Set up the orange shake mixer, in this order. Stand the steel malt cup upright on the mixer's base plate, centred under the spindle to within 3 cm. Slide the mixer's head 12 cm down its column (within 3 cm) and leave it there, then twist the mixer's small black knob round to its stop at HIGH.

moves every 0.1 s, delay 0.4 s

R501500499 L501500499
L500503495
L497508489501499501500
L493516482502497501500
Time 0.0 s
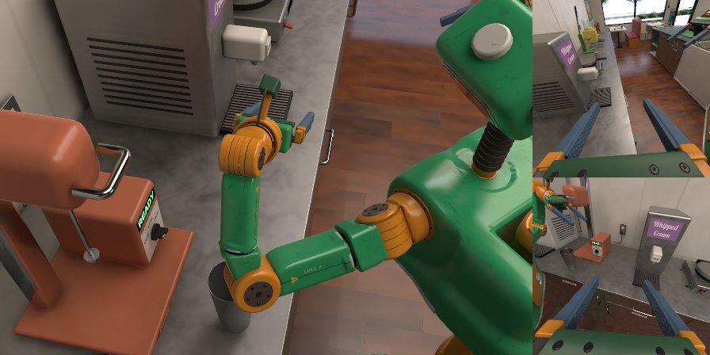C550 R588655470409542497496498600080e658674454 L506656416527545585596498471080e493675344

L489524473502496500500e505534507
L486529467502495500500e512535496
L486531464502494501500e516532490
L486531463501494501500e522528480
L485532464501494500500e529524471
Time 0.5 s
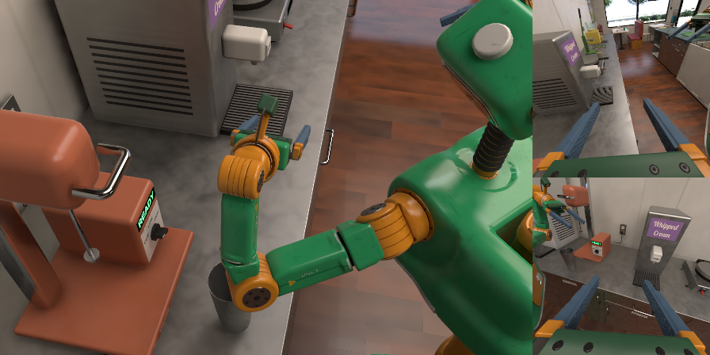C550 R588655470409542497495498600080e658674454 L502663408523542588597499475080e494687348

L484532464501494500500e533520469
L484531464501494501500e534514471
L484532464501494501500e533510474
L484533464501493500500e531506478
L484533464501493500500e528502481
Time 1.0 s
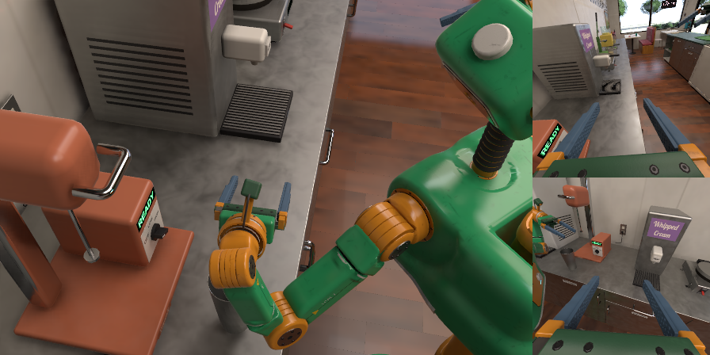C550 R588655470409542496495498600080e658674454 L494679390513536592599499486080e504701341

L485534464501493500500e524499484
L485536465500493500500e521496485
L486538467499492500500e518491484
L488540468498492500500e516489485
L491542469497492500500e512487486
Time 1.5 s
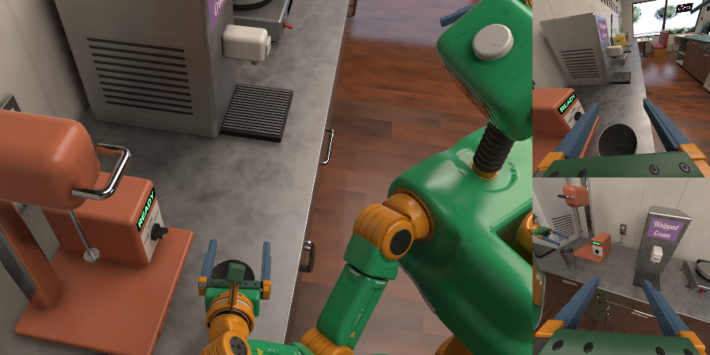C550 R588655470409542496495498600080e658674454 L485699367500531595600499500080e524707327

L496544474495492500500e512489488
L502544481492493499500e514496493
L507537489491495499500e515502498
L509525497492497500500
L507514501494498500500
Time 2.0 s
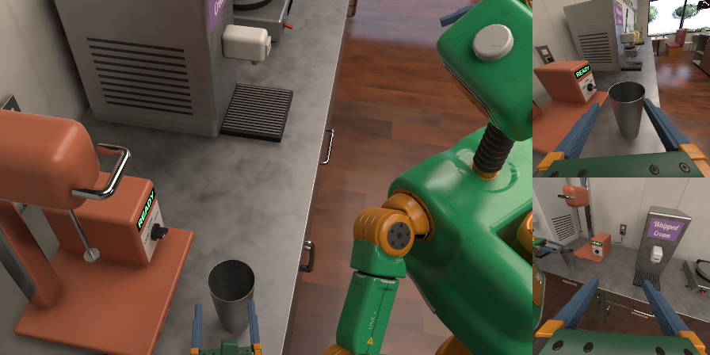C550 R588655470409542497495498600080e658674454 L481720350488532594599499513080e531701320

hold
L501501500
hold
hold
L500504504
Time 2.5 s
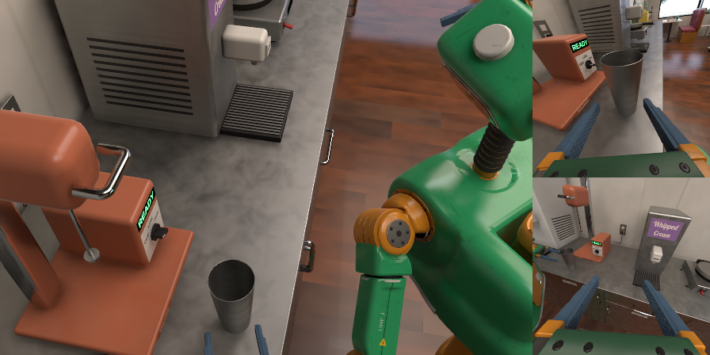C550 R588655470409542497496498600080e658674454 L484732348483542589598501518080e537703319

L501510509
L501516516500500499500
L501521524
L499522527
L497519527
L496515527
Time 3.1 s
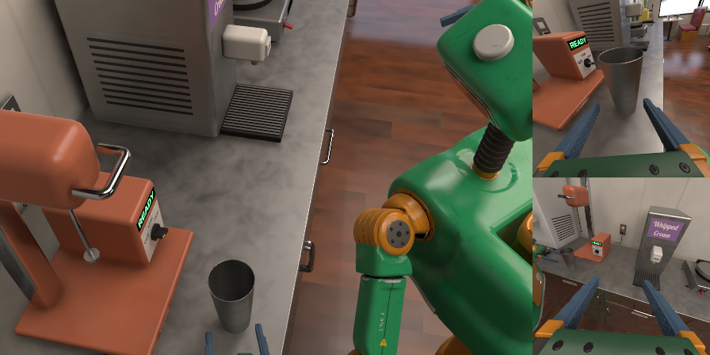C550 R588655470409542497496498600080e658674454 L485735351483543589598500518080e539706321

L496513527
L496512523
L497509518
L498505511
hold
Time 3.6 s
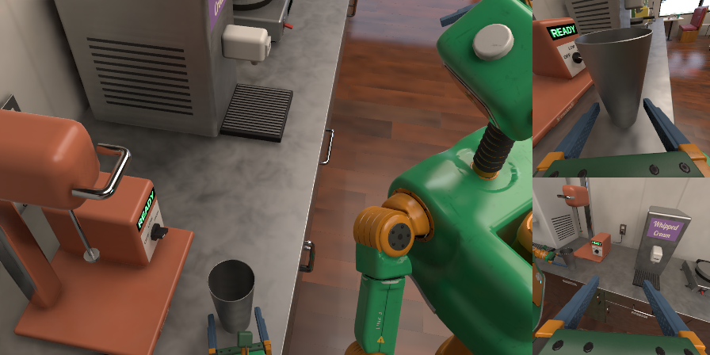C550 R588655470409542497496498600080e658674454 L483746366484543589598499518080e540713327

hold
L501500499500500500460
L500500500500500500460
L500500500500500500460
L500500500500500500490
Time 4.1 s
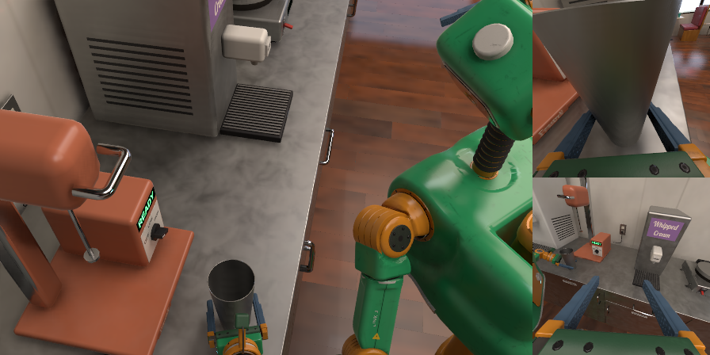C550 R588655470409542497496498600080e658674454 L482749373484543589598500518080e539714329

L500498500500500500490
L501490500500500500490
L501482500
L501480500
L502482500e501499498
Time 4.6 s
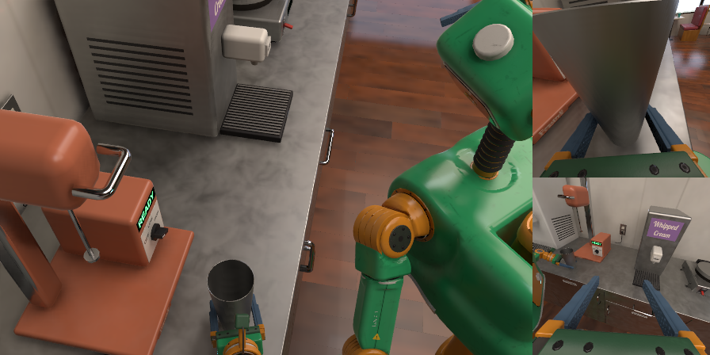C550 R588655470409542497496498600080e658674454 L482749373484543589598499518069e539714329

L501489500
hold
hold
hold
L492499499500498500500
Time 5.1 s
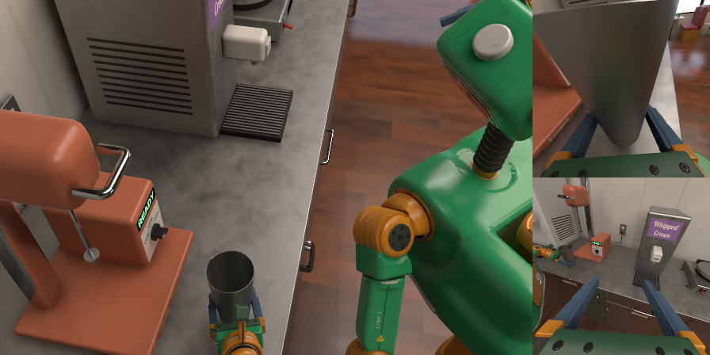C550 R588655470409542497496498600080e658674454 L482741373484544589598499518069e541713327

L481499498500495500500
L468499498500491500500
L457499497500488500500
L450499497500486501500
L446499497500484501500
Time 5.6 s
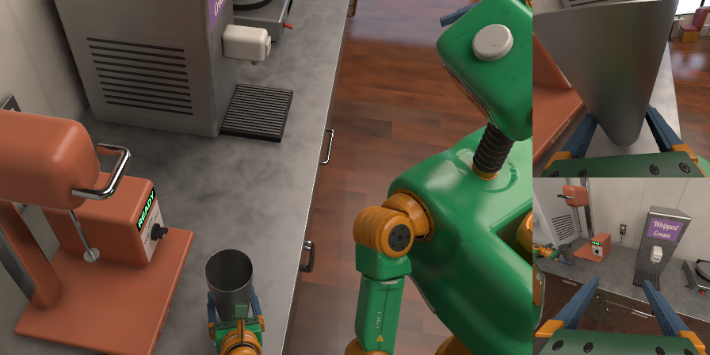C550 R588655470409542497496498600080e658674454 L481740373483543589598499519069e540713328

L445498497499483501500
L446498498499483501500
L447498500500484501500
L448498500500484501500
L452498500499485501500
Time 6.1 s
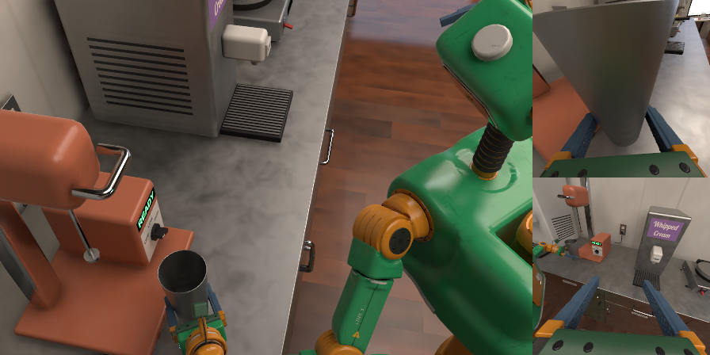C550 R588655470409542497496498600080e658674454 L454740372463543583591498541069e523711332

L459499500499487501500
L472502499500490500500
L483505498500493500500
L491508498500496501500
L496510498499498501511
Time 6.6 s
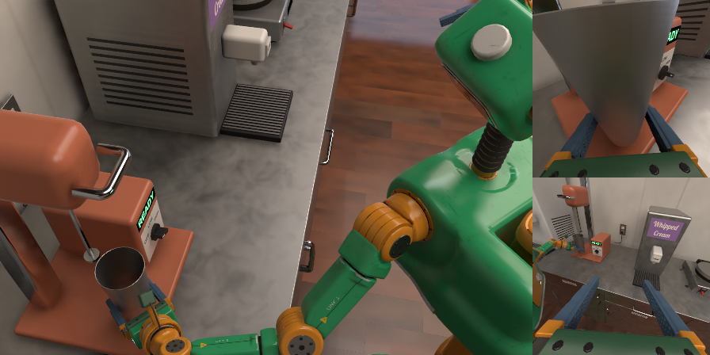C550 R588655470409542497496498600080e658674454 L426740373443543570577499563069e508706340

L499506499499499500500
hold
hold
hold
hold
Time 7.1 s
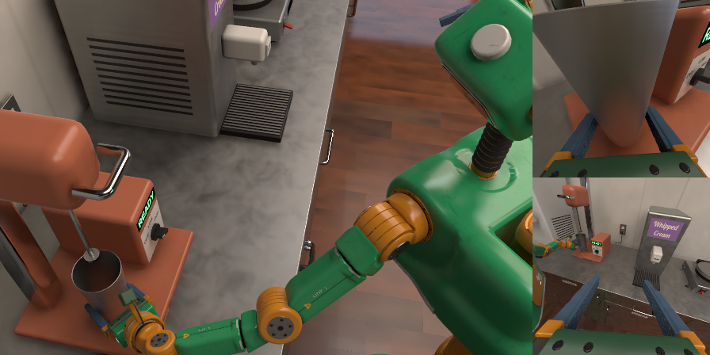C550 R588655470409542497496498600080e658674454 L418745374437543565572500570080e503703345

hold
L502500500
hold
L502499499
hold
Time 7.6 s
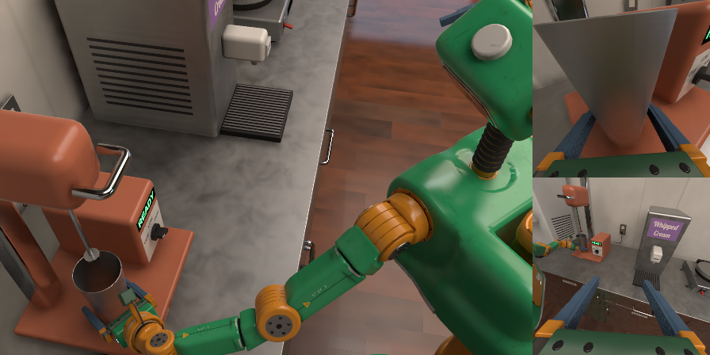C550 R588655470409542497496498600080e658674454 L418745374437543565572500570080e503703345

hold
hold
hold
L507496495
L514491489
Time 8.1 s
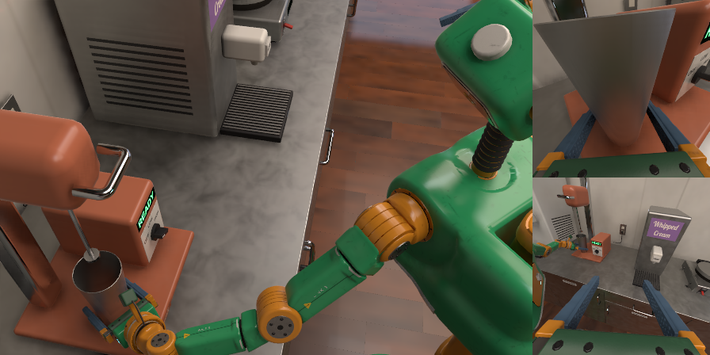C550 R588655470409542497496498600080e658674454 L419745374437543565572500570080e503704345

L522486481500501500500e524511481
L529481475501501500500
L533476473503501499500
L533472475506501498496
L530466482510501497500
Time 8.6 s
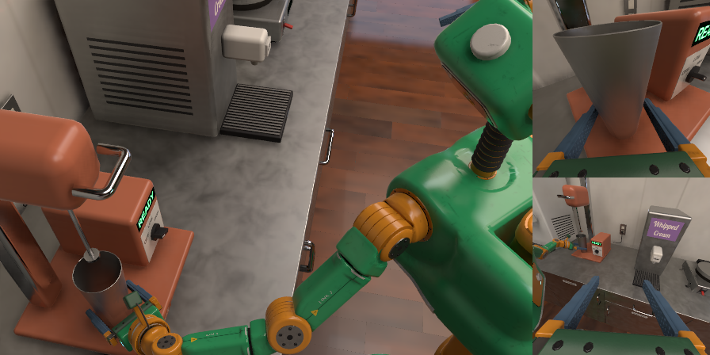C550 R588655470410542497495498600080e658674454 L424741368437543564571500570080e510707339

L526462489514501495495
L520463496517501494500
L516464500518500494497
L515465501518500494500
L514465502518501493497
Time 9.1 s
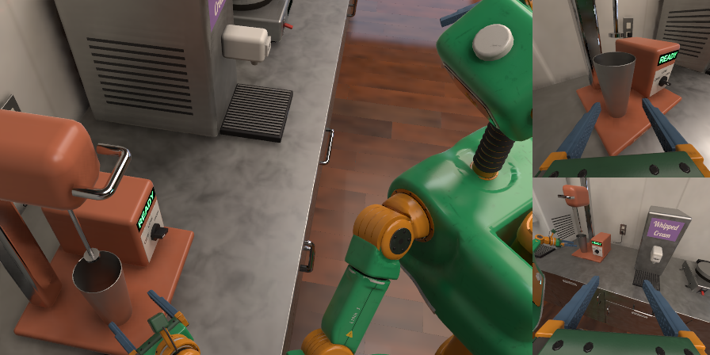C550 R588655470409542497495498600080e658674454 L440724355438537569570486570073e524707327

L514466501518501493500
L514466501518500494497
L514466501518500494500
L513465500518500494497
L513465500518500494500
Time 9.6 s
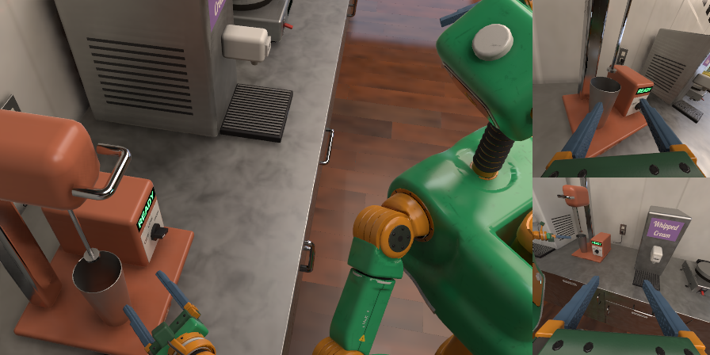C550 R588655470409542497496498600080e658674454 L447705355441521578565456562067e528706324

L513466500518500494497
L513465500518500494500e504503501
L512465500518500493497e503502501
L511465500518499493500
L509464500517499493497
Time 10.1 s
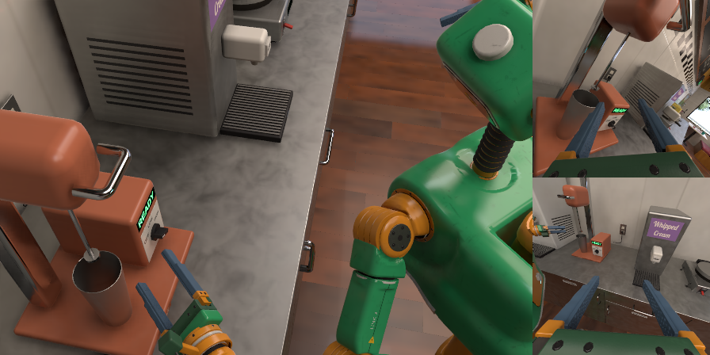C550 R588655470409542497496498600080e658674454 L454686355440502580557431545058e532706323

L508463500517499492500
L506463501517498492497
L503463501517497491500
L501464501516497490500
L498466502514496490500e499484490
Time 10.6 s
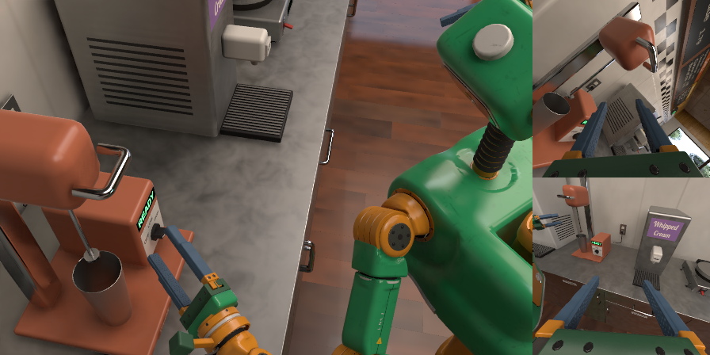C550 R588655470409542497496498600080e658674454 L458668356437487577547415524052e534706322

L496469503512496491496e494484492
L496476503510497493500e493488495
L496484502507498496500e495492497
L498492500e499496498
L500498500501499500500e499500500
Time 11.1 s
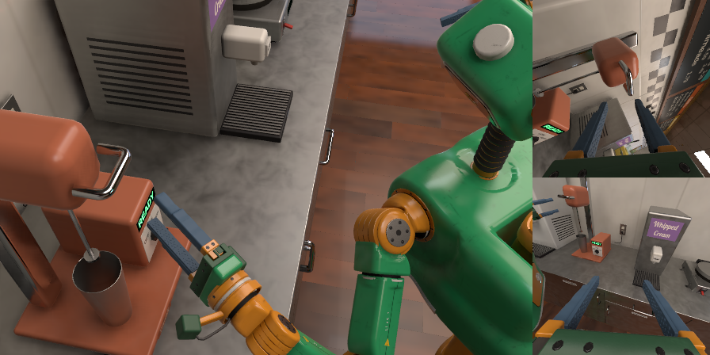C550 R588655470409542497496498600080e658674454 L458647357428480566527404501045e534697316

Le499501501
hold
hold
hold
hold
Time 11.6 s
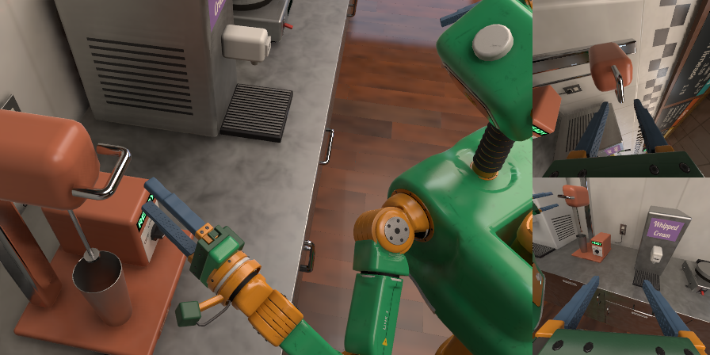C550 R588655470409542497496498600080e658674454 L457643357425479563524403496045e533694315

L500500500
L499500500
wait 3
L495499503e492500502
L488497506500500500497e484500504
L481496511e477498507
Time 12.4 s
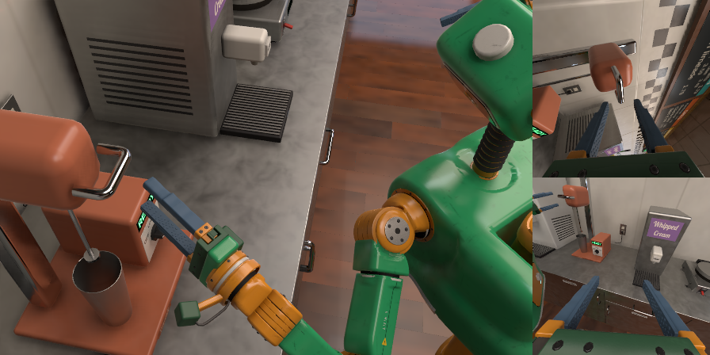C550 R588655470409542497496498600080e658674454 L457643357425479563524403496045e533694315

L477495514501499499492e476495507
L477494515e477493507
L481494515500500500496e479493507
L485495513e484493506
L490496509
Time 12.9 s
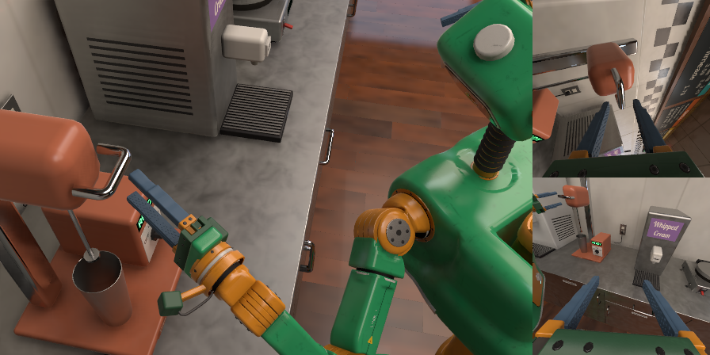C550 R588655470409542497496498600080e658674454 L449641362425479563523403495036e524693318

L495498504
L500499500500499500500
hold
L501500499500500500468
L501500500
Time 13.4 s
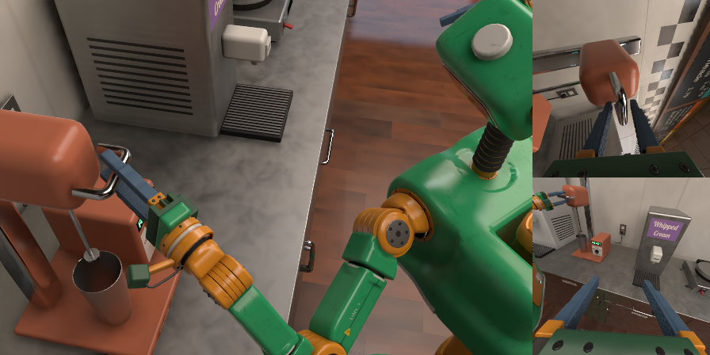C550 R588655470409542497496498600080e658674454 L440639368425479563523403495032e516690320

hold
hold
L501500500501500500500
hold
hold
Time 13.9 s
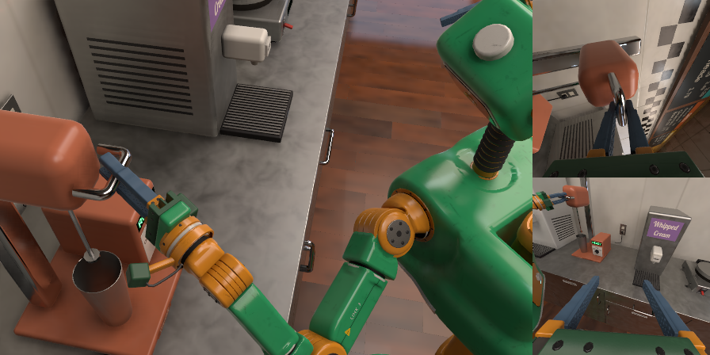C550 R588655470409542497496498600080e658674454 L441639367425479563523403496016e516690320

L500507500
L500515500
L500524500
L500532500
L499537500
L499538500501501498500
L498537500
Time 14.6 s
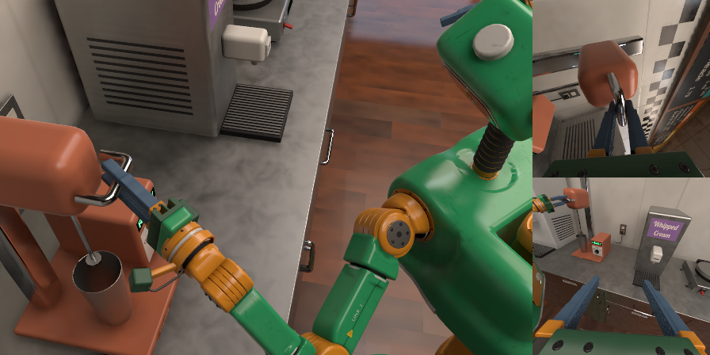C550 R588655470409542497496498600080e658674454 L441645368425478562525403496016e519694320

L498535500501501498500
L498528500
L498519500501501498524
L498510500
L498504499
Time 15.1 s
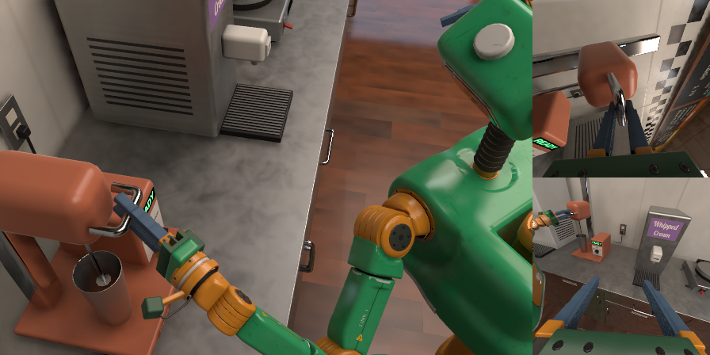C550 R588655470409542497496498600080e658674454 L441665368425478562525403496016e527706325

hold
hold
hold
hold
hold
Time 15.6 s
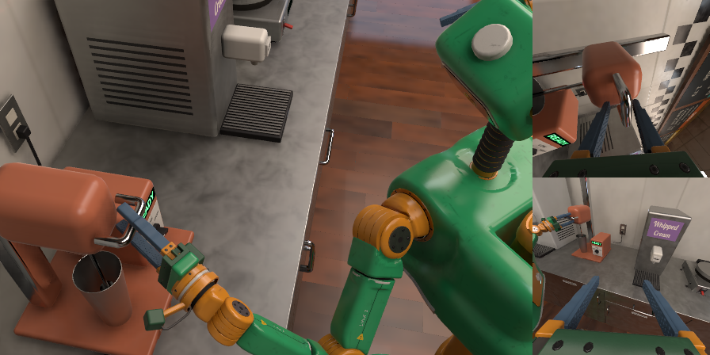C550 R588655470409542497496498600080e658674454 L440670368425478562524403495040e528709327

L501500499
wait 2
L507501494
L515504488
L524509483499500501500
L530514484498499502500
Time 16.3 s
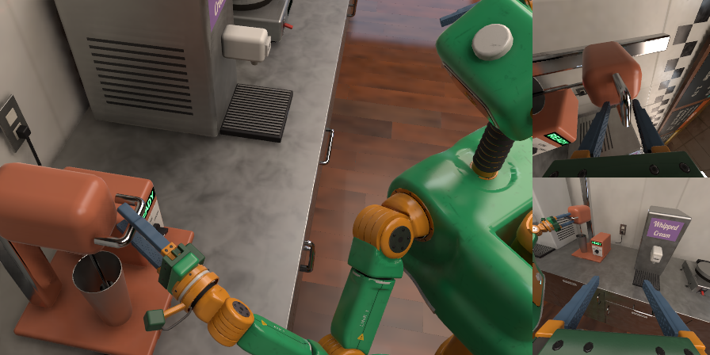C550 R588655470409542497496498600080e658674454 L441670368425479562523403495040e528709327

L522521505496496504500
L510527528493494507500
L502529540492493508500
L499529543492493507500
L499529543491493506500
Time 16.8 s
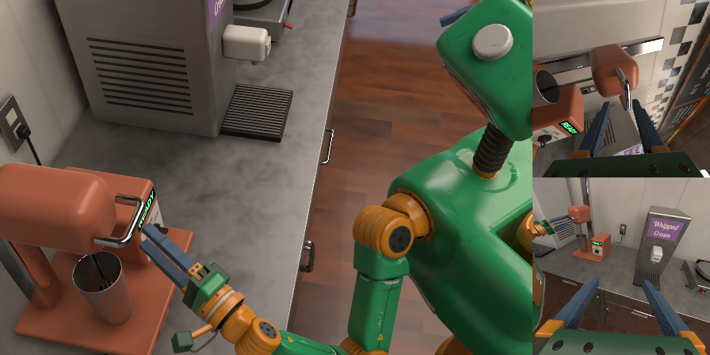C550 R588655469409542497496498600080e658674454 L452677363423478560526404499040e541715330

L500529540491492506500
L499533536491491505500
L498538534491491502500
L497543529492490499500
L496547524492489496497e499500500
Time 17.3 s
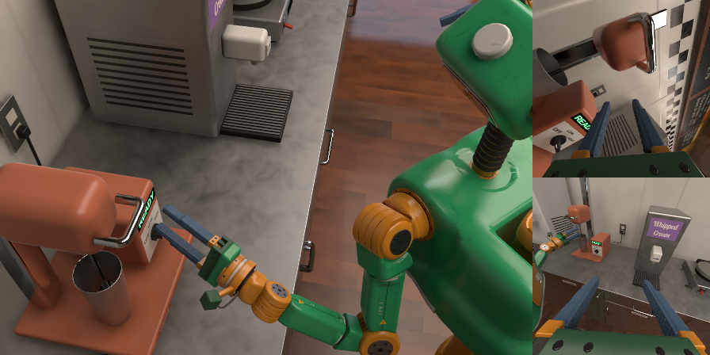C550 R588655470410542497496498600080e658674454 L452692386418476552538409518040e548724348

L495553517492488493500e493500494
L496557510493487491500e495502506
L496554505494487491500e500503519
L496548502495489490500
L498536500497492491500
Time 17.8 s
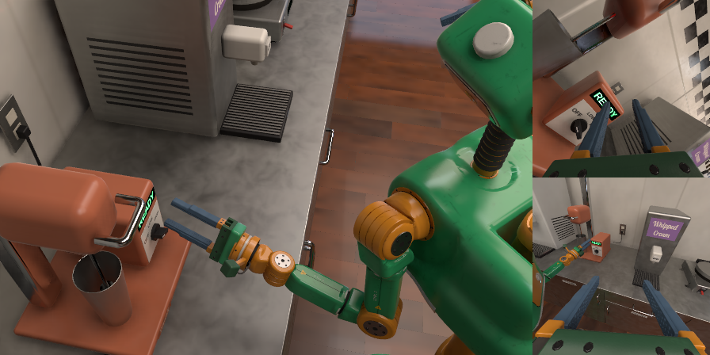C550 R588655470409542497496498600080e658674454 L451715402408484536531413539037e549726355

L499523498499495494500
L499512498499497497500
hold
L500501498500500499500
hold
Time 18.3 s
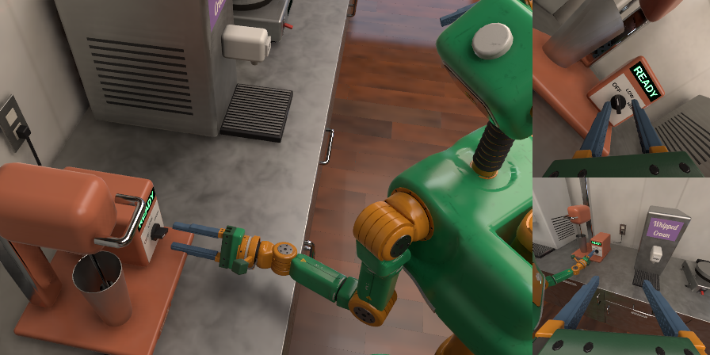C550 R588655470409542497496498600080e658674454 L449736404402498520511413549037e548727363

L499500500500500500496
L496501503
L491502507501500499496
L488502507
L486501505500500500497
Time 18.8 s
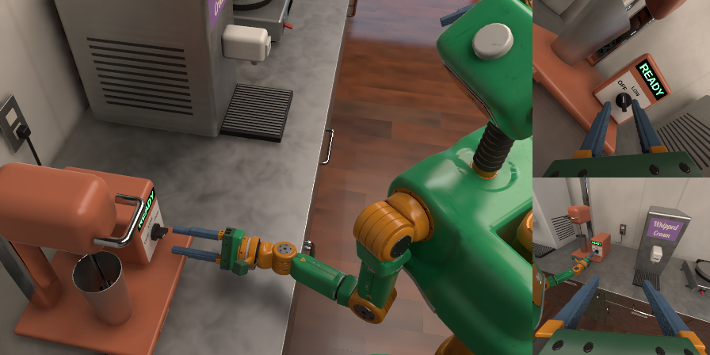C550 R588655470409542497496498600080e658674454 L449737404402500519510414549033e548727364

L486500503
L489500501
L494500500
hold
hold
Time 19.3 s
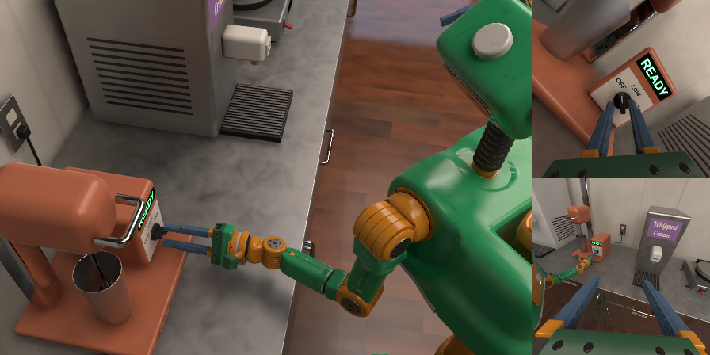C550 R588655470409542497496498600080e658674454 L443738407402500519509413549026e541727367

L501501498500500499474
hold
L500500499
hold
hold
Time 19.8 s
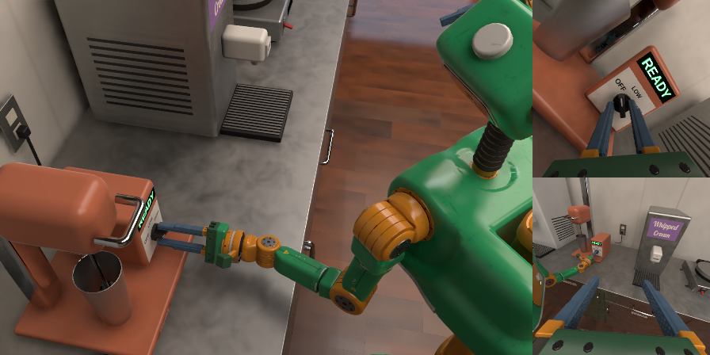C550 R588655470409542497496498600080e658674454 L441738408402501519509413549026e540726368

hold
hold
L500502498491500502500
L500502498480500504500
L500502498469499506500
L500502498460499508500
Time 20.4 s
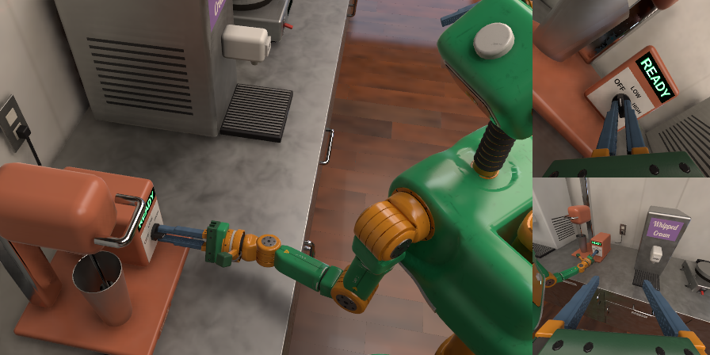C550 R588655470409542497496498600080e658674454 L441738408402501519509414550010e540726368

L499502498453499509500
L499502498450498509500e507499513
L499502497449498509500
L499502497448498509500
L499501497448497510500
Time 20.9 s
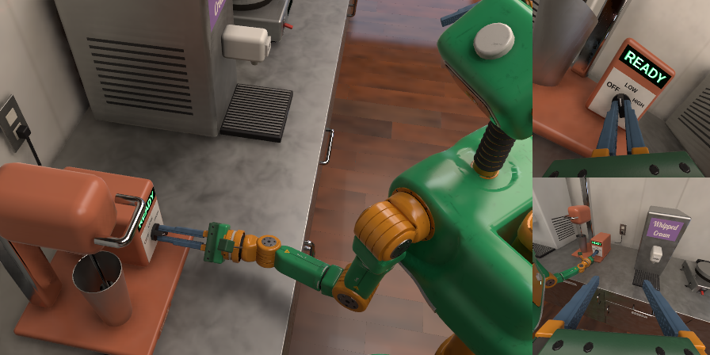C550 R588655470409542497496498600080e658674454 L441738408402500519517453586010e541726370

L499501497449497509500
L499501497455497508500
L499501497461497507500e501498506
L499501497470497506500
L499501497480497504500
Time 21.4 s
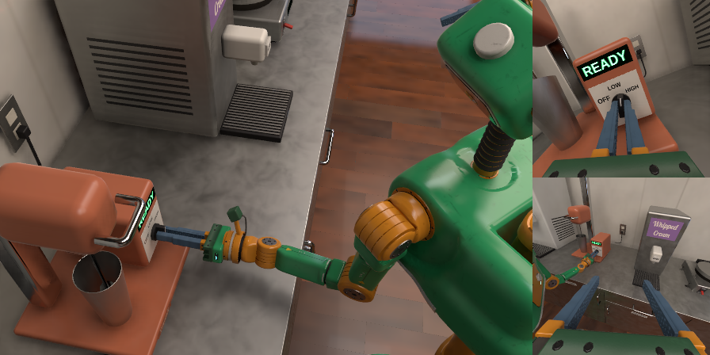C550 R588655470409542497496498600080e658674454 L441738408402500521518549585010e544726375

L499501497490497502500
hold
L499501497497498501500
hold
hold
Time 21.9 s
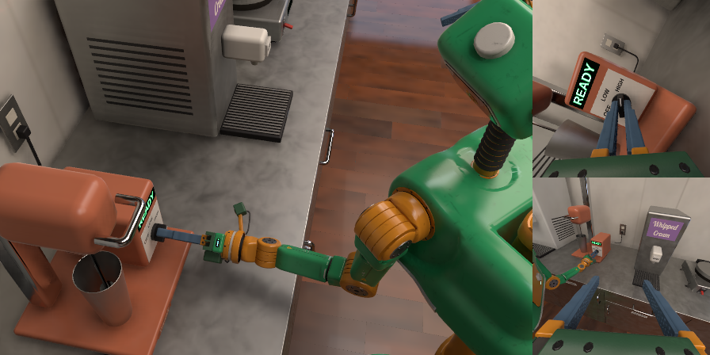C550 R588655470409542497496498600080e658674454 L441738408402501521510588546010e544725376

hold
L499501497498498501522
hold
hold
hold
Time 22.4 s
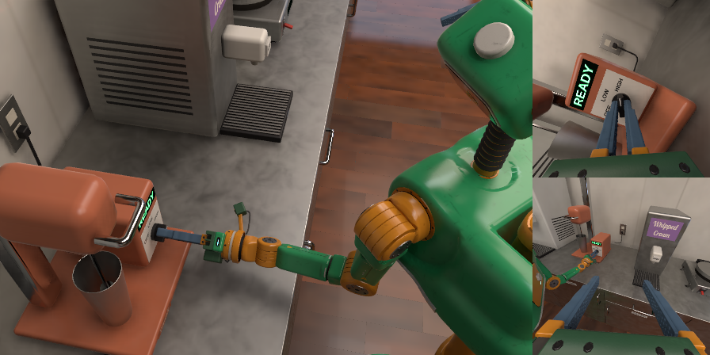C550 R588655470409542497496498600080e658674454 L441738408402501520510589545010e544725376

Le499501497
Le497501493
Le496501491
Le495502489
R499500498 L501501499500500500505e495502488
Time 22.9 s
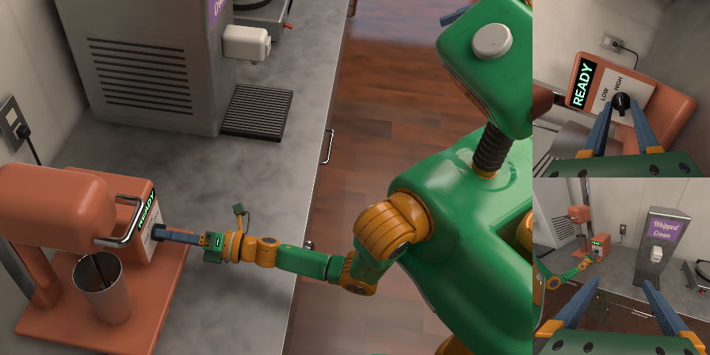C550 R588655470409542497495498600080e658674454 L441738408402501519509590543032e544725376

L508501498e503501490
L517500495500501499518e515501491
L529498491500506500500e526501480
L537496486500511500518e529498464
L535495482500514500500e521493449
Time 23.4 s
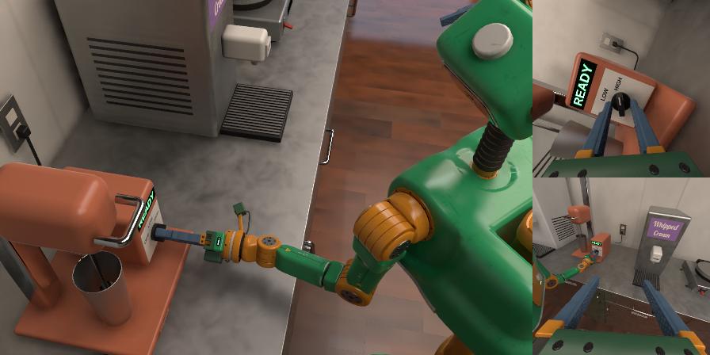C550 R588655470409542497496498600080e658674454 L442738408402500518508590543037e543726370

L530495482500516501507e508488441
L522496487500513500500e499486449
L513498492500509500500e495488464
L506499496e495493481
Le497497493
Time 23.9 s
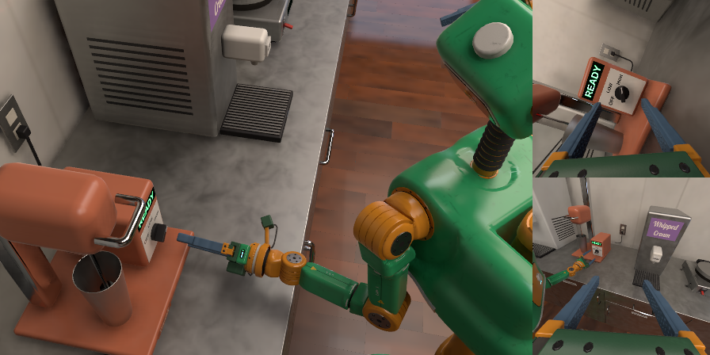C550 R588655470409542496495498600080e658674454 L458736400406501534516590541080e555723349

hold
hold
hold
hold
hold
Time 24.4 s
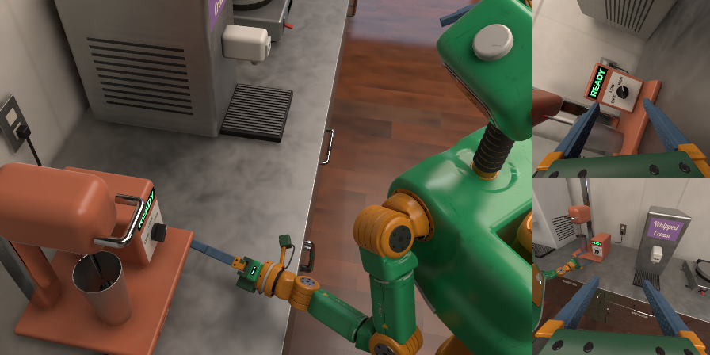C550 R588655470409542497495498600080e658674454 L464735397410501544520590539080e554720339

L499501499
hold
hold
hold
hold
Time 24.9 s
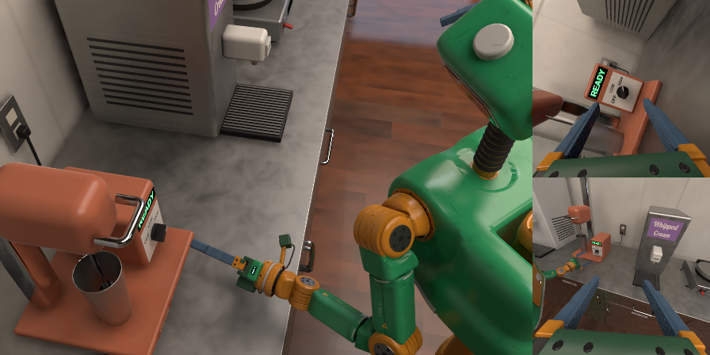C550 R588655470409542497496498600080e658674454 L464735397410501544520590539080e553720339

hold
hold
hold
hold
hold
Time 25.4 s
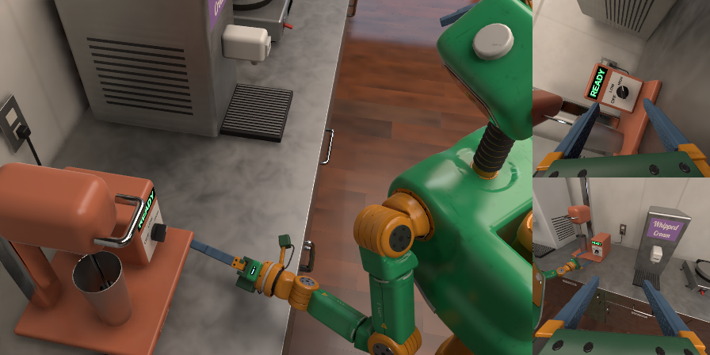C550 R588655470409542497496498600080e658674454 L463736397410501544520590539080e553720339

hold
hold
hold
hold
hold
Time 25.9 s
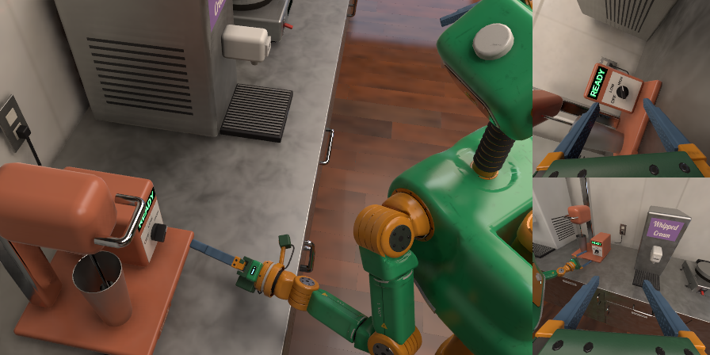C550 R588655470409542497496498600080e658674454 L463736397410501544520590539080e553720339

hold
hold
hold
hold
hold
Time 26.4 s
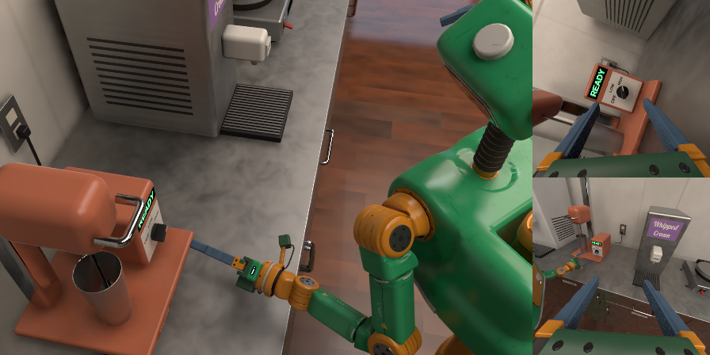C550 R588655470409542497496498600080e658674454 L463736397410501544520590539080e553720339

hold
hold
hold
hold
hold
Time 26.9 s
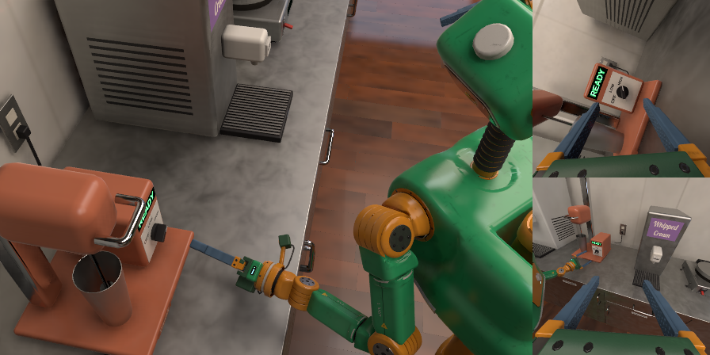C550 R588655470409542497496498600080e658674454 L463736397410501544520590539080e553720339

hold
hold
hold
hold
hold
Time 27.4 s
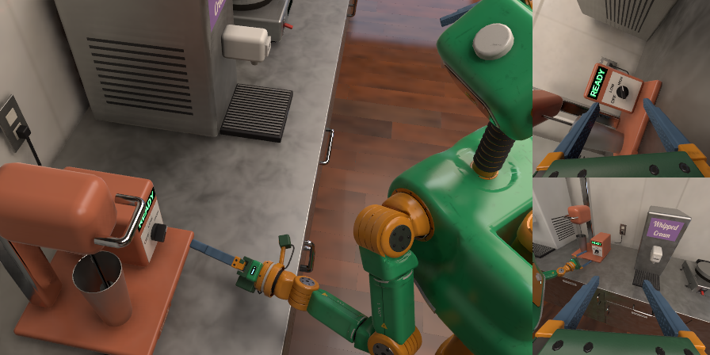C550 R588655470409542497496498600080e658674454 L463736397410501544520590539080e553720339

hold
hold
hold
hold
hold
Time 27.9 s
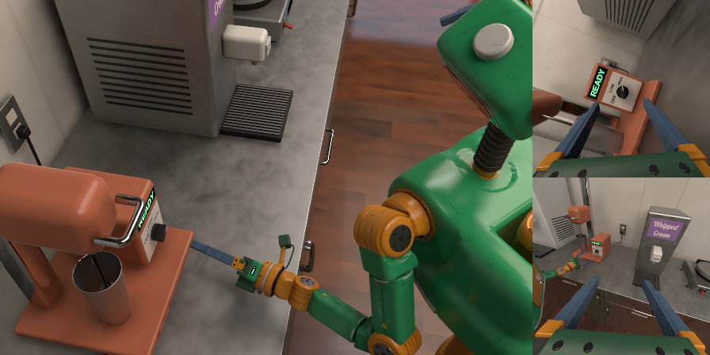C550 R588655470409542497496498600080e658674454 L463736397410501544520590539080e553720339

hold
hold
hold
hold
hold
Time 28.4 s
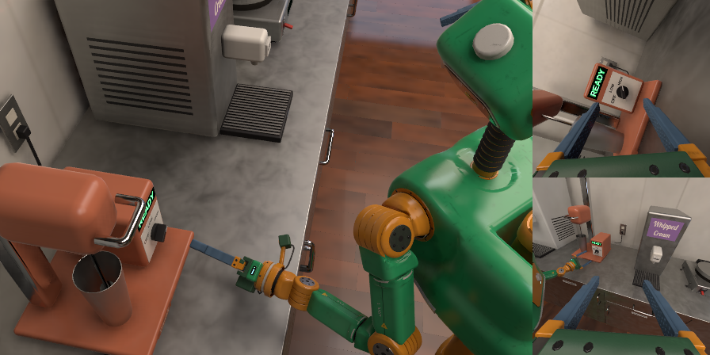C550 R588655470409542497496498600080e658674454 L463736397410501544520590539080e553720339

hold
hold
hold
hold
hold
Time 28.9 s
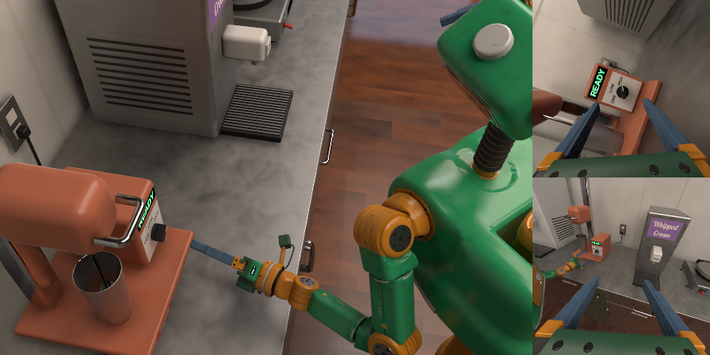C550 R588655470409542497496498600080e658674454 L463736397410501544520590539080e553720339

hold
hold
hold
hold
hold
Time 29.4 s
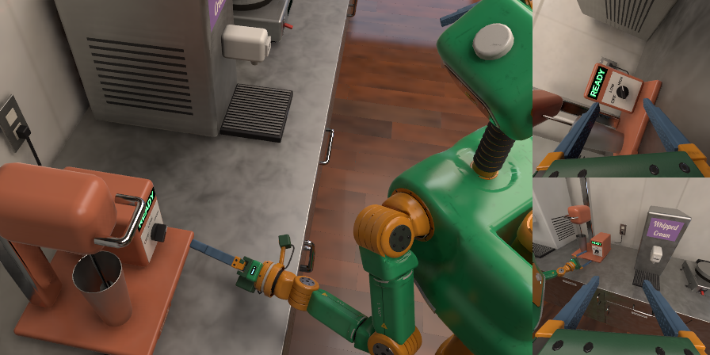C550 R588655470409542497496498600080e658674454 L463736397410501544520590539080e553720339

done
